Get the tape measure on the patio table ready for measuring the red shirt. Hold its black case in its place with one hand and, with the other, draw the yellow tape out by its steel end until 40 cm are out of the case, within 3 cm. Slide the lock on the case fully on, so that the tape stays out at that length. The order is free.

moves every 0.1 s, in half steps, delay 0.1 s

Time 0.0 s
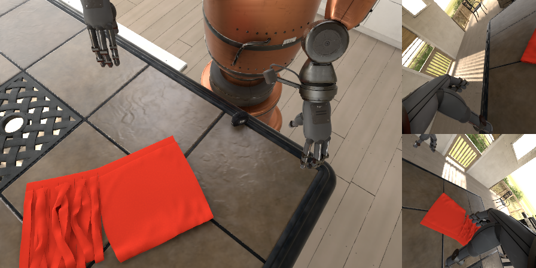C560 R453596362500600500514500401081t513490603i518589604m503590605r489590602e466489427 L551623316499600500487500599080t513510603i518411604m503411605r489410602e581521384

hold
R500500500 L500500500m500501500
Li498500500m500516499r500509501
Li496500500m500537488r500536496
Li496500500m501548468r502554473
L500498500i497500500m502537463r502546457
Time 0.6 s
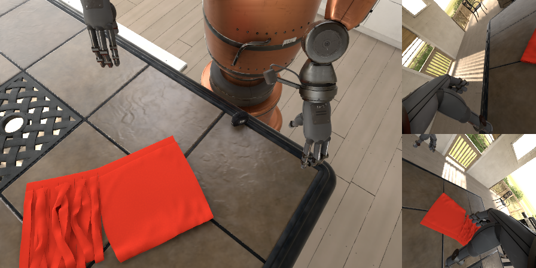C560 R453596362500600500514500401081t513490603i518589604m503590605r489590602e466489427 L551623316499600500487500599079t513510603i516411604m503427604r489421603e581521384

Lm502518471r502523461
Lr501505479
Lm500502494r500501493
Lm500500496r500500496
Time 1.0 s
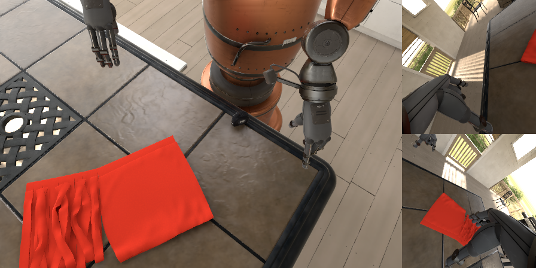C560 R453597362500600500514500401081t513490603i518589604m503590605r489590602e466489427 L551623316499600500487500599060t513511603i513411604m505463566r491467560e581521384

Rm500499500 Lr500499496
Ri498500500m500484499r500491501
Ri496500500m500463488r500464495
Ri496500500m501452468r502446473
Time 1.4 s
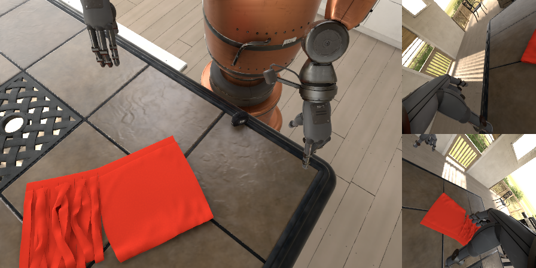C560 R453597362500600500514500401081t513490603i517589604m503586605r489588602e466489427 L551623316499600500487500599060t513511603i513411604m505463563r491466556e581521384

Ri497500500m502463463r502455456
Rm502482471r502478459
Rm501495487r501496477
Rm500498494
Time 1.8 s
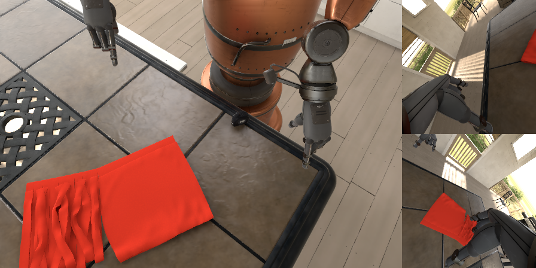C560 R453596362500600500514500401061t513490603i513589604m505538570r491534564e466489427 L551623316499600500487500599060t513511603i513411604m505463562r492466555e581521384

Rt500501500i500499500m500500496r500500497 Lt500499500i500501500
R512510499501500497500t500508501i499491500 L498500511497508502500t500489501i500511501
R529528497502498489500t500512496i500488495 L493504529493522504500t500488503i500512503m500500499r500500499
R543544495504496485500t500515490i500485488 L489506544492532506500t500492501i500508501m499500500r501500500
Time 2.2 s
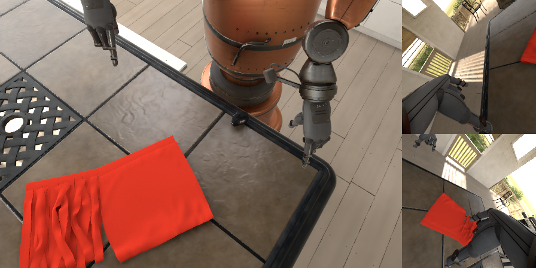C560 R454597362501600500514500401057t513492604i513586604m505537563r491534556e466489427 L551623317499600499490501599056t513508604i513414605m505463562r492466555e581520384

R552554494503496483500t500513487i500488487 L484508552492534506500t500492501i500509501m500500499r500500499
R560562493503496483500t500510489i500490491 L483510557492534506500t501479499i501521499m500500498r500500498
R566568494504496485500t501511494i501490497 L479512562490534507500t500498500i500502500m501500500r499500500
R570570494503496486500t501511498i502488500 L479514565490534507500t500486499i500512499m500500499r500500499
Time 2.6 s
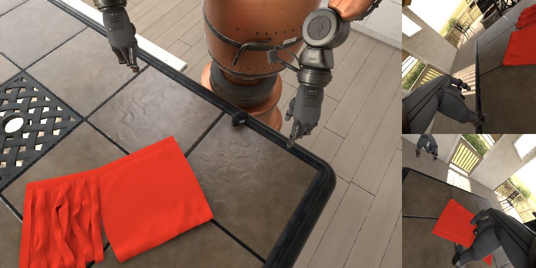C560 R465609361513599503517501401031t513509593i513568592m505537563r491534555e459496419 L548625327494600494514507599035t513494606i513429606m505463561r492466554e591519384

R573574494502498484500t501512499i501488500 L479516565490534507500t499511499i499486499m500500502r500500502
R573576494503498483500t501509500i501490500 L478518563492534506500
R572576495504496485500i500495500 L478520563492534506500t500512499m500500501
R570576496503496486500t500503500i500497500 L478522561490534507500e544544490
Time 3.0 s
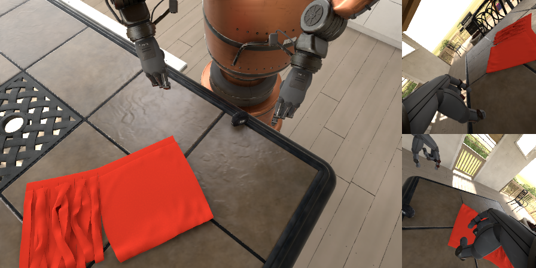C560 R481625359524597506519501402012t514521590i514555592m505537563r491534555e454509405 L543628341487599489537515591036t512494605i513427606m505463562r492466555e602523382

R567574496502498484500t500501500 L479524555491534508500i500499500
R565570497503498483500t500500498i501493497m500500499r500500499 L481528551493534507500
R562566499503496483500t500501500i500499500m499500500r501500500 L482530546492534506500
R558564500503496486500t501504498i501496498m500500499r500500499 L482530541490534507500
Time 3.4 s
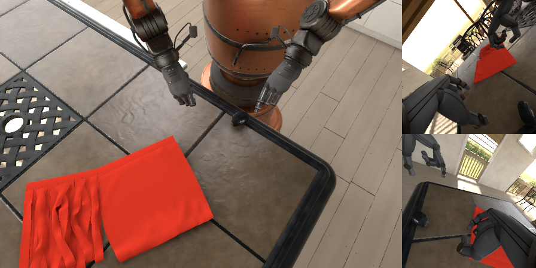C560 R496641358535593509522501402007t514525590i515551591m505537562r491534555e453526392 L539633353479597486558524578044t513499604i513422605m505463562r492466556e610533380

R552560501503496486500t501510496i501493496m500500498r500500498 L486530536490534507500
R546552500502496484500t500501500i500499500m501500500r499500500 L489530529490534507500
R540548502503498483500t499499502i499504502m500500501r500500501 L487532523492534506500
R536542503503498483500 L488532518493534507500
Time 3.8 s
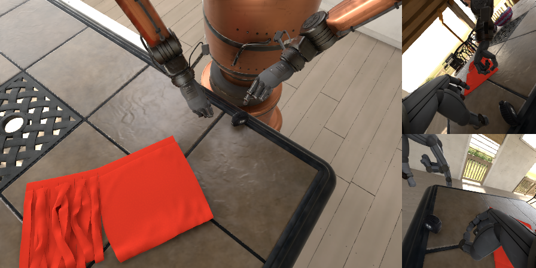C560 R508654359545588512525501403000t515531588i516545588m505536561r491534554e452543385 L535640361471595485574532559044t513500604i513422605m505463562r492466556e616544379

R529538504504496485500 L492530513493534507500
R525534505503496486500 L494528509490534507500
R521528503502498484500 L493526507490534507500
R517522503502498489500 L495524503493524504500
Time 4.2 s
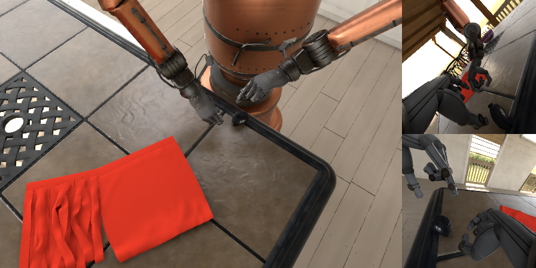C560 R515662359555582516527501404004t514527591i515551591m505537562r492534555e450557385 L533646364463592487585539536044t513500604i513422605m505463562r492466556e623557381

R512518504 L498522501
R509510503 L498514501
R504504502
hold
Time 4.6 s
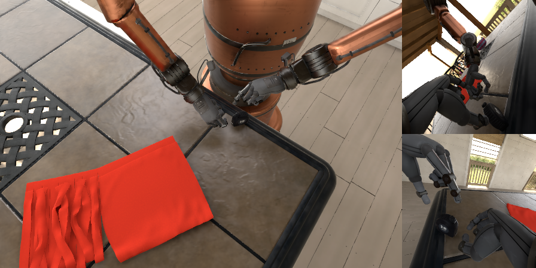C560 R518666360559579517528500404004t514527591i515551591m505537562r492534555e450563386 L532651364460591488587541526044t513500604i513422605m505463562r492466556e628567383

hold
R504508499499500498500 L499506498
R508516497 L498514494500498500500
R511518498497500499500 L500524493500496500500
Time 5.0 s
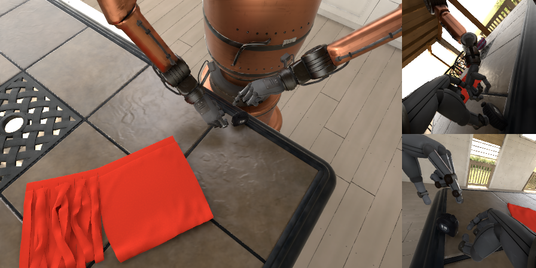C560 R519668360559579517528500404004t514527591i515551591m505537562r492534555e450564385 L532652364460591488587541526044t513500604i513422605m505463562r492466556e628568383

R511516498 L499532496500496500500t500496500i500504500
R509518499497500499500 L499536498t500491501i500508501r500500499
R509518499496500498500 L500534500t500497500i500503500r500500499
R509518499 L500528500t500489500i500510500m500500499
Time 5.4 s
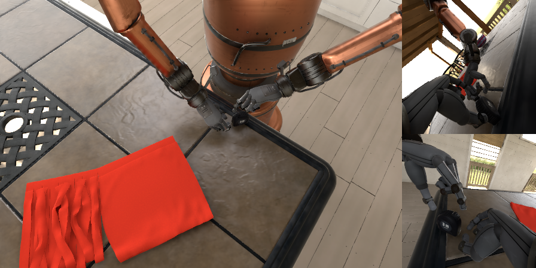C560 R521672359560579516528498404004t514527591i515551591m505537562r492534555e452569385 L531659363461591488587541528037t513495605i513427606m505463562r492466555e627574384

R509516499497502499500 L500520500t500498499i500501499m500500501r500500501
R507514500497502499500 Lt500498500i500503500m500500501r500500501
R503510501497502499500 Lt500497500i500505500m500500501
R500506500497502499500 Lt500496500i500505500
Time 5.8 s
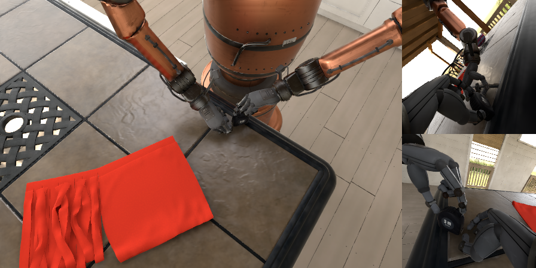C560 R523675359560579513527495404004t514527591i515551591m505537562r492534555e453573385 L531662363460591488587541528031t513491604i513430605m505463563r492466556e627579385

R500504500 L500500500i500501500
R501504502 Lt500496500i500498500
L500500500501500497500t500493499i501509499m500500499r500500499
L499500498501500494500t500494500m500500498r500500498
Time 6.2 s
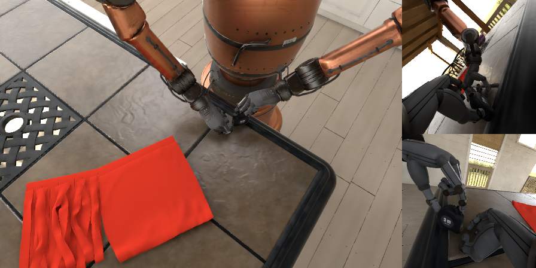C560 R523676359561579512527494404004t514528590i515551591m505537562r492534555e453575385 L532662363461591488587541528027t513487604i513432606m505463563r492466556e627579385

R500502500t501499500 L499500498501500494500m500500497
L500502500t500495500i501509499r500500498
Lt500494499
Lm500500499
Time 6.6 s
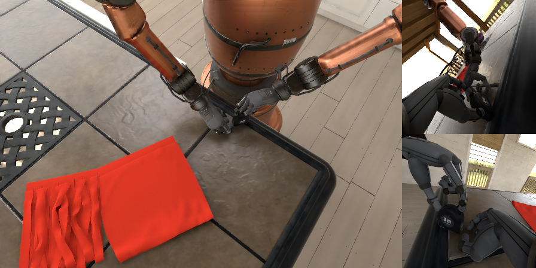C560 R523676359560579512527494404004t515527590i515551591m505537562r492534555e453575385 L531662362463592488588539528025t513486605i513435605m505463560r492466553e624576383

hold
Rt499500500
R506498501506498501500r500500501
R511496502511498502500
R516498502509498503500
R517500503
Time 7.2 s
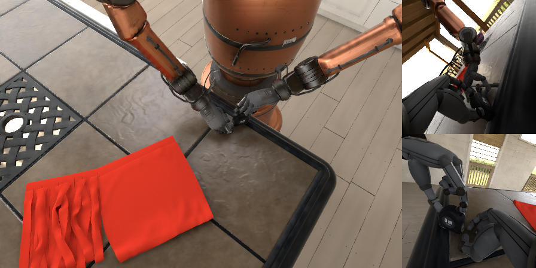C560 R524676359560579515528498404004t514527590i515551591m505537562r492534556e454574384 L531662362463592488588539528024t513486604i513435605m505463559r492466553e624576383

R515500504
R516500506
Rt501500501
Rt502500501 Lt500491499i500505499
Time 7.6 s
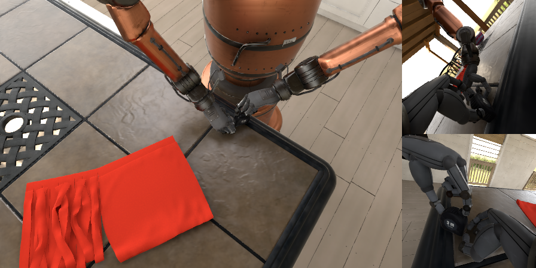C560 R526676360558579517528500404004t513527590i515552591m505537562r492534556e456573382 L532662362464592488588538528025t513488604i513437605m505463559r492466553e625575383

Rt501504501i500495500
Rr500500499
hold
R508500504t501503500i501495500
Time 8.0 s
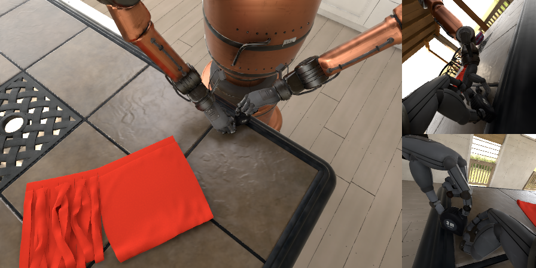C560 R526676360559579517528500404000t514530590i515550592m505536562r492534556e456573382 L532662363464592488588538528026t513489604i513437605m505463559r492466553e624575383

Rt501498500i501495500
Ri501495500
Ri501494500
Rt500502499i500497498
Rt501508497i501494496m500500498r500500499
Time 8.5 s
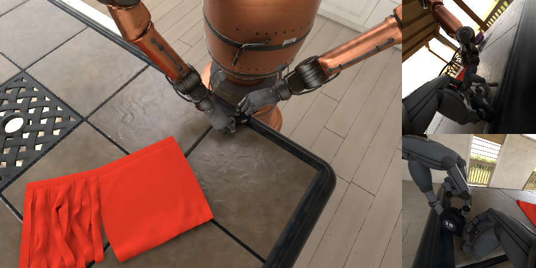C560 R526676359559579517527500404000t514529590i516546593m505536562r492534555e456573382 L532662363464593488588538528026t513489604i513437605m505463559r492466553e624575383

Rt501512494i502490493m500500497r500500497
Rt502513494i503488493
Ri503487492m500500497
Rm500500497r500500498
Rr500500498
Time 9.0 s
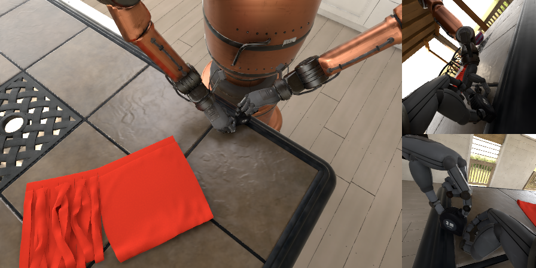C560 R526676360559579517528500404000t514530590i515547592m505537559r492534552e456573382 L532662363464593488588538528026t513489604i513437605m505463559r492466553e624575383

Rm500500497r500500498
R505500504
R502500503m500500498r500500498 L494504499500500500500
R498500501m500500498
R496500501 L494504499499500498500
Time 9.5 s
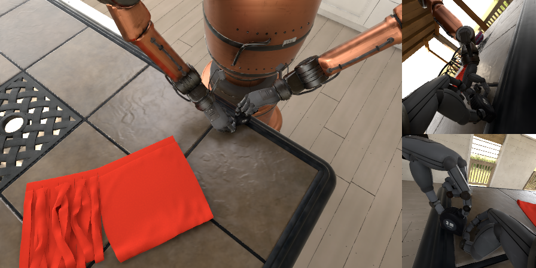C560 R526676360559579517528500404000t514531591i515547592m505537555r492534550e456573382 L532662363464593489588537528026t513489604i513437605m505463559r492466553e624575383

R493500500t502512493m500501498r500501498
R492500498 L497504499500500500500
R492500498t502510494i503489493
R491500497t502511493i503488492r500501499
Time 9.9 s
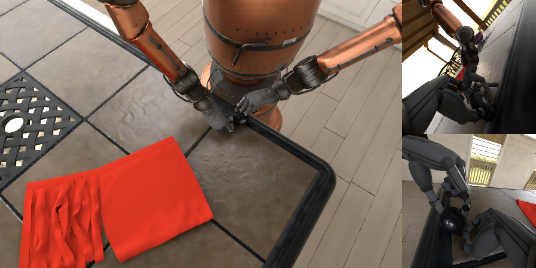C560 R525676359559579517528500404000t514531591i515547592m505538553r492535547e455573383 L531662363465593488589537528025t513487604i513436605m505463559r492466553e623574382

R488500496t502510494i503489493
R486500497t501509495i502490494r500501499
R488500496t501505497i502493496
R489500498t501506497r500501500
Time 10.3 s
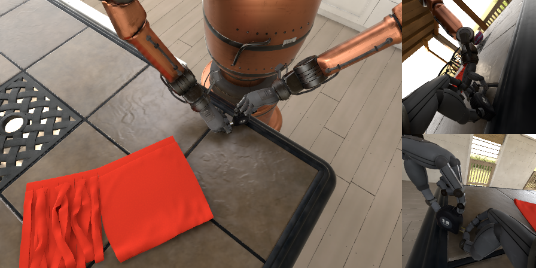C560 R522676359559579517528500404000t514530591i515547592m505538553r492536547e454573384 L531662363465593488588537528024t513486604i513435605m505463559r492466553e623574382

R492500498i501493496
R494500499 Lt500494500i501508500
hold
hold
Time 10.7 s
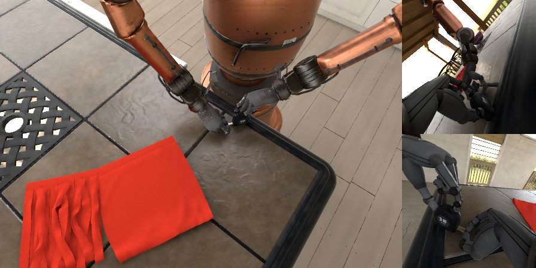C560 R521676358559579517528500404000t515530591i515547592m505538553r492536547e453572384 L531662363465593488588537528024t513486604i513435605m505463559r492466553e623574382

Rt501507496i502491495
Rt501509495i502490494 L498504501502500496500
Rt501510494i502489493 L497506499504500488500
Rt500507496i501492495 L497508499505500482500r500500499
Rt500506497i501493496 L497508499507500481500i500508499m500500499
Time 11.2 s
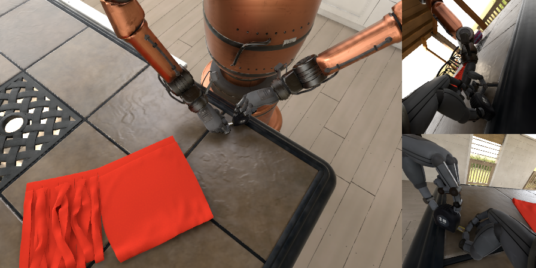C560 R521676358559579517528500404000t515530591i516547593m505538553r492536547e453572384 L531662362468594489590534529024t513486605i513435606m505463559r492466553e620571380

Ri500493496 L499508498504500485500t501494499
Rt500507496i501492495
Rt500506497i501493496 Lr500499499
Rt500507496i501492495
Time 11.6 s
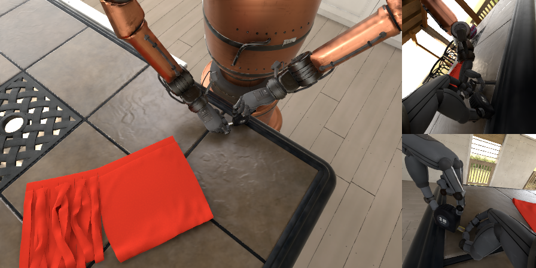C560 R521676358559579517528500404000t515530591i516547592m505538553r492536547e453572384 L530663362477597492592525529026t513487604i513433605m505463559r492466552e612564377

Rt500506497i500493496
Rt500503498i500496498 Lm500500499
Rt501500500i501500500
Rt500498500i500502500
Rt500495500i500505500
Ri500508500m500499502r500499502
Rt500496500i500506499m500499506r500499504
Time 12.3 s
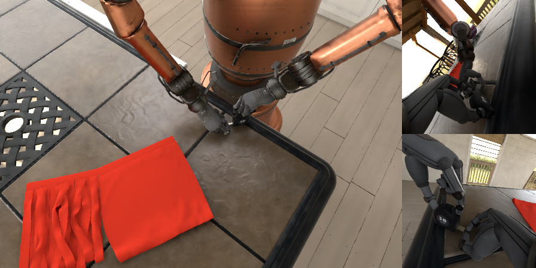C560 R521676359559579517528500404003t515528590i516550592m505538553r492536547e453572385 L530663362477597492592525529026t513487604i513433605m505463558r492465551e612564377

Ri499503499m500499507r500499504
Rm500499506r500499505
R504498499497502502500i499499500m500500504r500499504
R508498502490504507500r500500502
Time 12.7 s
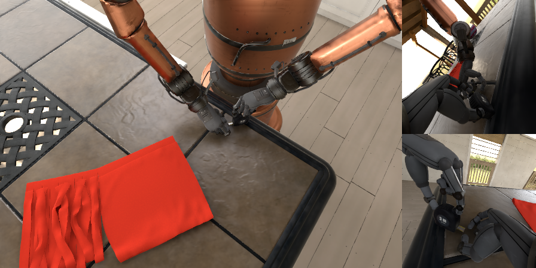C560 R521676358559579517528500404007t515525590i515554591m505536560r492535552e453572385 L530663362477597492592525529026t513487604i513433605m505463558r492465551e612564377

R512498504486506512500m500501502r500499503
R513500505484508516500
R512502504487506513500t500504500i501495500
R507502503
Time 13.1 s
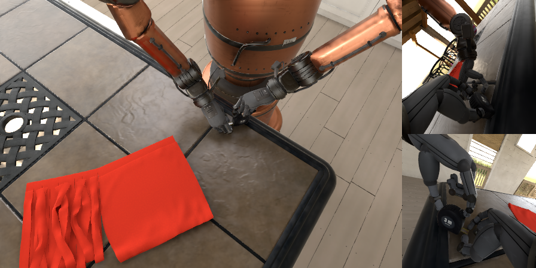C560 R523676359552585506524492403008t515525590i515554592m505537562r492534555e456572382 L531663362477597492592525529026t513487604i513433605m505463558r492465551e612564377

R503502501t500504500i501495500
Ri500497500
Rt500499500i500499500
Rt500499499i500497498
Rt500502498i501495497m500500497r500500498
R501500502i501496498
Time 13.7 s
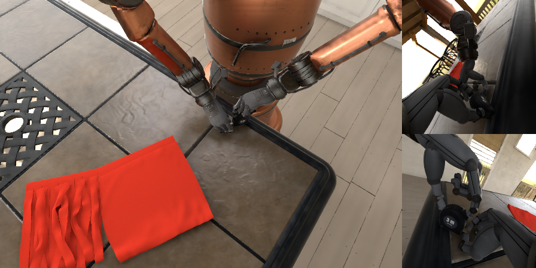C560 R524676359551586504523491403002t515528590i515548591m505537562r492534555e458572381 L530663362477597492592525529026t513487604i513433605m505463558r492465551e612564377

Rt500503499r500500497
Ri500497499m500500497 L503506501501498504500
Ri500496499r500500498 L505504504497498514500m500500501r500500501
Rm500500497r500500498 L508502504494500523500
Rm500500497r500500498 L508500504492500527500e590594558
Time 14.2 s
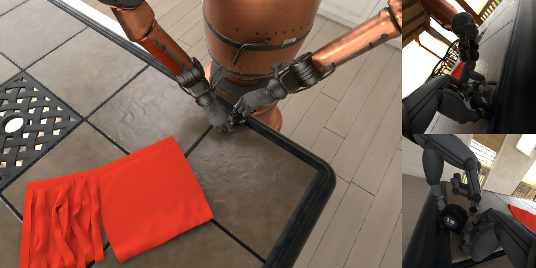C560 R524676359551586505523491403001t515529590i515548591m505537558r492534552e458572381 L531663363472596491591529529026t513487604i513434605m505463558r492465551e616567379

Rr500500498 L507498503493500522500m500500501e570586557
R500500500r500501498 L504500499496500512500
L502500499499500506500
hold
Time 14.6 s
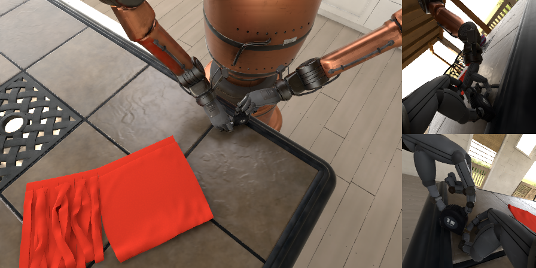C560 R524676359551586505523491403001t515529590i515547592m505537555r492534550e458572381 L532662363459590487586543527024t513486604i513435605m505463559r492465552e630583388

hold
R492500498500502500500 L498502501501500497500
R481500496500504500500 L497502499501502494500
R456500491500506500500 L497502499501506494500
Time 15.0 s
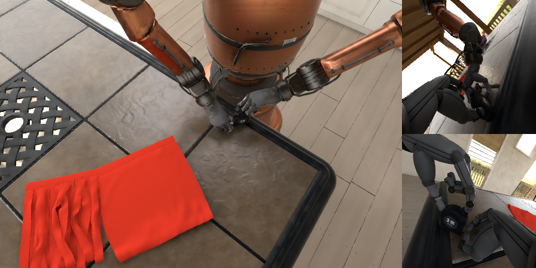C560 R524676359551586504523492403001t515529590i515547592m505537555r492535549e458572381 L532662363459590487586543527023t513486604i513435605m505463559r492465552e630583388

R433498487500506500500 L499502498502508496500
R415498485500508500500i501496498r500501499 L500502500502508499500e503508505
R405496487499510498500 L500502500501508497500e494494494
R400496491500510500500i501497498 L499504498499510496500
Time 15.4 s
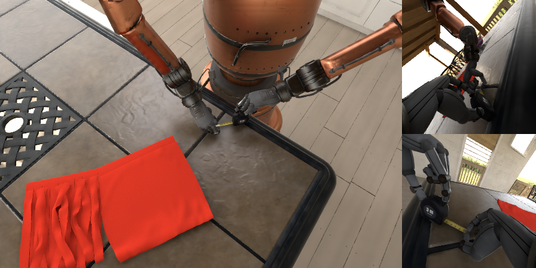C560 R511676356551586502518492402001t515528590i515547592m505537555r492535549e451570386 L531662363460591490588541523023t513486604i513435605m505463559r492465552e630583389

R399496493500510500500 L501504497501510497500
R398496496500510500500 L502504499502510496500
R398498499500510500500 L502504499502510496500
R399496501500508500500t500503499i500496499r500500501 L502504499501508497500
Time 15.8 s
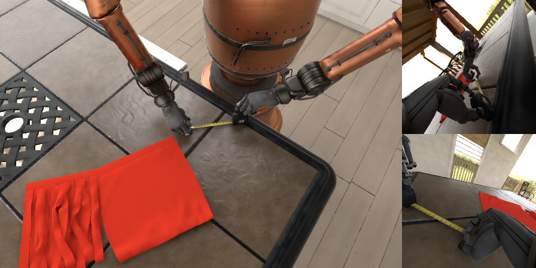C560 R489675355551586498510491401001t515528590i516547591m505537555r492536548e442567395 L531662362462592493591539517023t513485604i513435605m505463559r492465552e623575383

R401496499500506500500 L502504499501506497500
R402496494 L502504499
R400498491
R401498489i500497498
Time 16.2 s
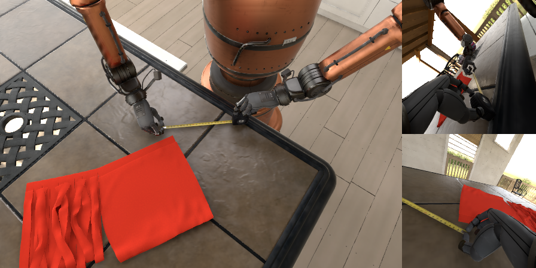C560 R467675354551586495506491401001t515528590i515546592m505537555r492536549e439565399 L531662362463593495592538513023t513485604i513435605m505463559r492465552e619571380

R401498489m500500501
R402498487i501497498
R403498488i500498498r500499501
R413496489m500500501 L502504499
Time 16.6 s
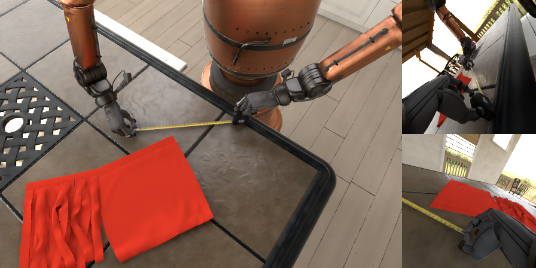C560 R446674352551586496506491401001t515528590i515546592m505537555r492536549e439569399 L531662362463593495592538513023t513485604i513435605m505463559r492465552e619571380

R425498493498502501500
R443498495i501496498
R461498495t500502499i500497498
R481498496
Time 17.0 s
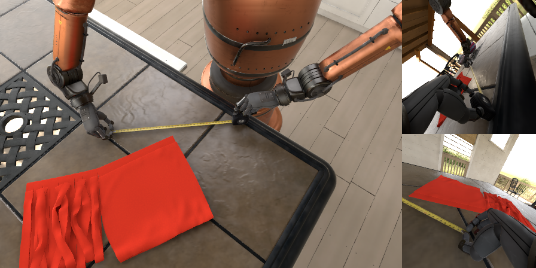C560 R429674350551586495506491401001t515529590i515547592m505537556r492535550e440578401 L531662362463593495592538513023t513485604i513435605m505463559r492465552e619571380

hold
Rm500500501
hold
L502504499501500497500
L500506500501500487500t500496500
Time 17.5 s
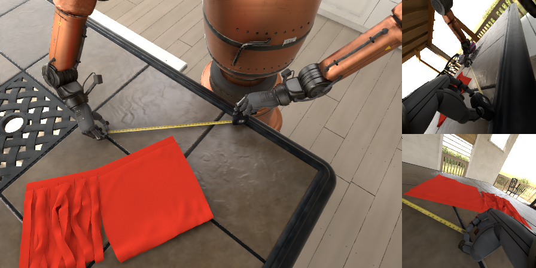C560 R427674350551586495506491401001t515529590i515547592m506537557r492535550e440579402 L531662362463593495592538513023t513485604i513435605m505463559r492465552e619571380

L497510499501500480500
L496510498503500476500
L497512499503500476500i501509499
L497512499502500477500m500500499
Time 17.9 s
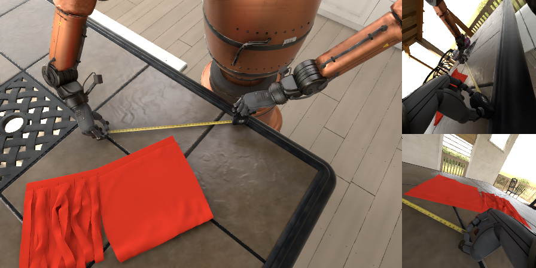C560 R427674350551586495506491401001t515529590i515547592m506537557r492535550e440579402 L530663362475597496596525513025t513486604i513434605m505463559r492465552e617569379

L500512500503500479500e530556523
Li501508499
L504514499r500500499
Lt500494499
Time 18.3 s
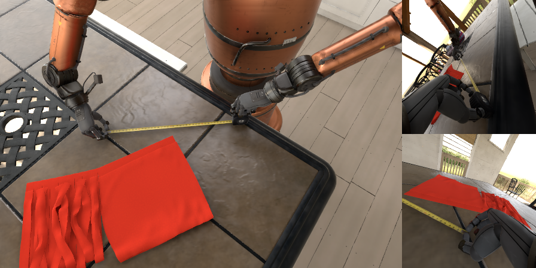C560 R427674350551586495506491401001t515528590i515547592m506537557r492535550e440580402 L530663362484599497598516513025t513486605i513434605m505463558r492465552e621576382

hold
R499500498i500498499
R499502498t500501500i500499500 L503510501
R498506501t500499500i500501500 L502506499t500496499i501506500
R498506501t500496500i500503500 L500504500t500499500i500502500
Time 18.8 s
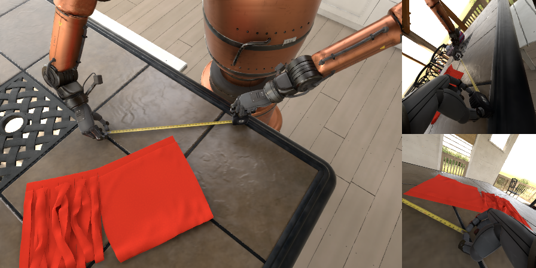C560 R427674349551586495506491401001t515528590i515547592m506537557r492535550e440580402 L530663362485599497598516513024t513486604i513434604m505463558r492465551e621576382

R500506500t500494500i499506499 L501502502t500502500i500499500
Rt499490501i498513499m500500502r500499502 L501502502t500504500i500496500
Rt499493501i498510500m500500504r500499504 Lt500506500i500494500
Rt499496500i499507500m500500504r500499504 Lt500512500i500488500m500500502r500501502
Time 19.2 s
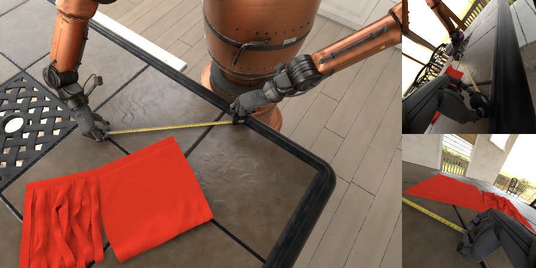C560 R427675349551586495506491401009t515523590i515553591m506537557r492534550e441582402 L530662362485599497598515513026t513487604i513432604m505463558r492465551e622576382

Rm500500503r500500503 Li500488500m500500503r500501503
R500496500r500500502 L500496500i500494500m500500503r500501503
R500490500m500500501 L498494501i500500501m500500502r500500502
R500478500 L500484500
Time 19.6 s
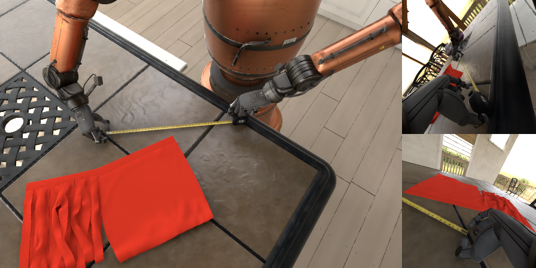C560 R427675350551586495506491401016t514519591i514560591m505537562r492534555e441581402 L530663362486599498598514513043t513498604i513420605m505463561r492466554e621576382

R501464502 L500474500m500500501r500500501
R505450504 L500458500i500501500
R508442509 L500446500
R515438519e486416505 L501444502
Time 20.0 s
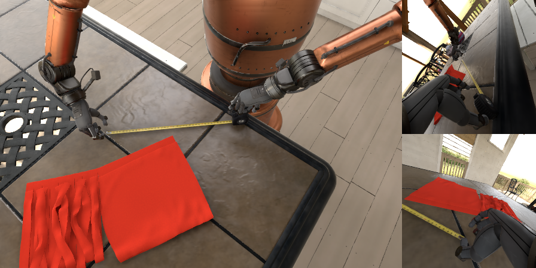C560 R427668350550586495505491401017t513519590i514560591m505537562r492534555e439572401 L530657362486599497598514513043t513499604i513422606m505463562r492466555e623573382

R522440526 L499448503
R526452531 L500460500
R526468528 L500472500
R515484519 L500486500
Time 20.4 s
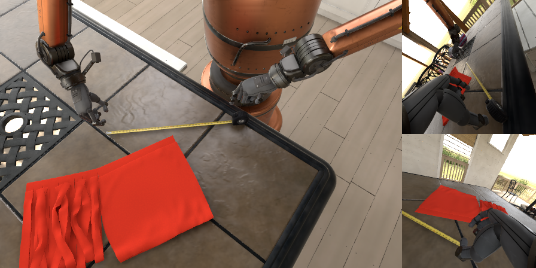C560 R431656355550586495505491401017t513519590i514560591m505537562r492534555e437555402 L530646362486599497598514513043t513499604i513423605m505463562r492466555e625565382

L500496500
hold
hold
hold
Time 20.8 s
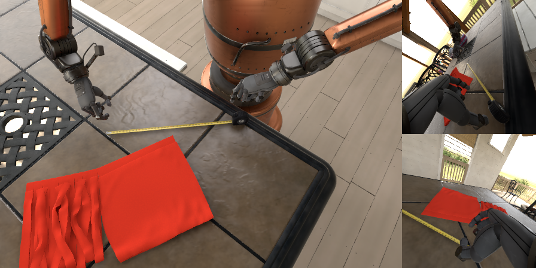C560 R433654357550586495506491401017t513519590i514560591m505537562r492534555e436551403 L530645362486599497598514513043t513499604i513423605m505463562r492466555e625564382

hold
hold
hold
hold
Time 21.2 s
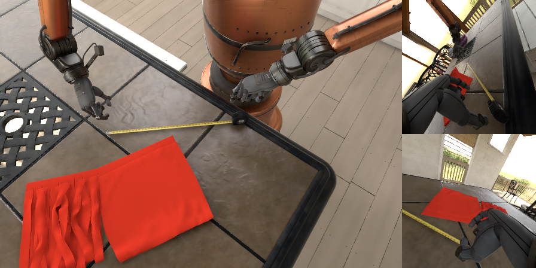C560 R433654357551586495506491401017t513519590i514560591m505537562r492534555e436551403 L530645362486599497598514513043t513499604i513423605m505463562r492466555e625564382

hold
hold
hold
hold
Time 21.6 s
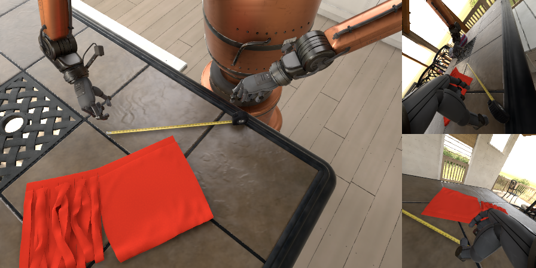C560 R433654357551586495506491401017t513519590i514560591m505537562r492534555e436551403 L530645362486599497598514513043t513499604i513423605m505463562r492466555e625564382

done
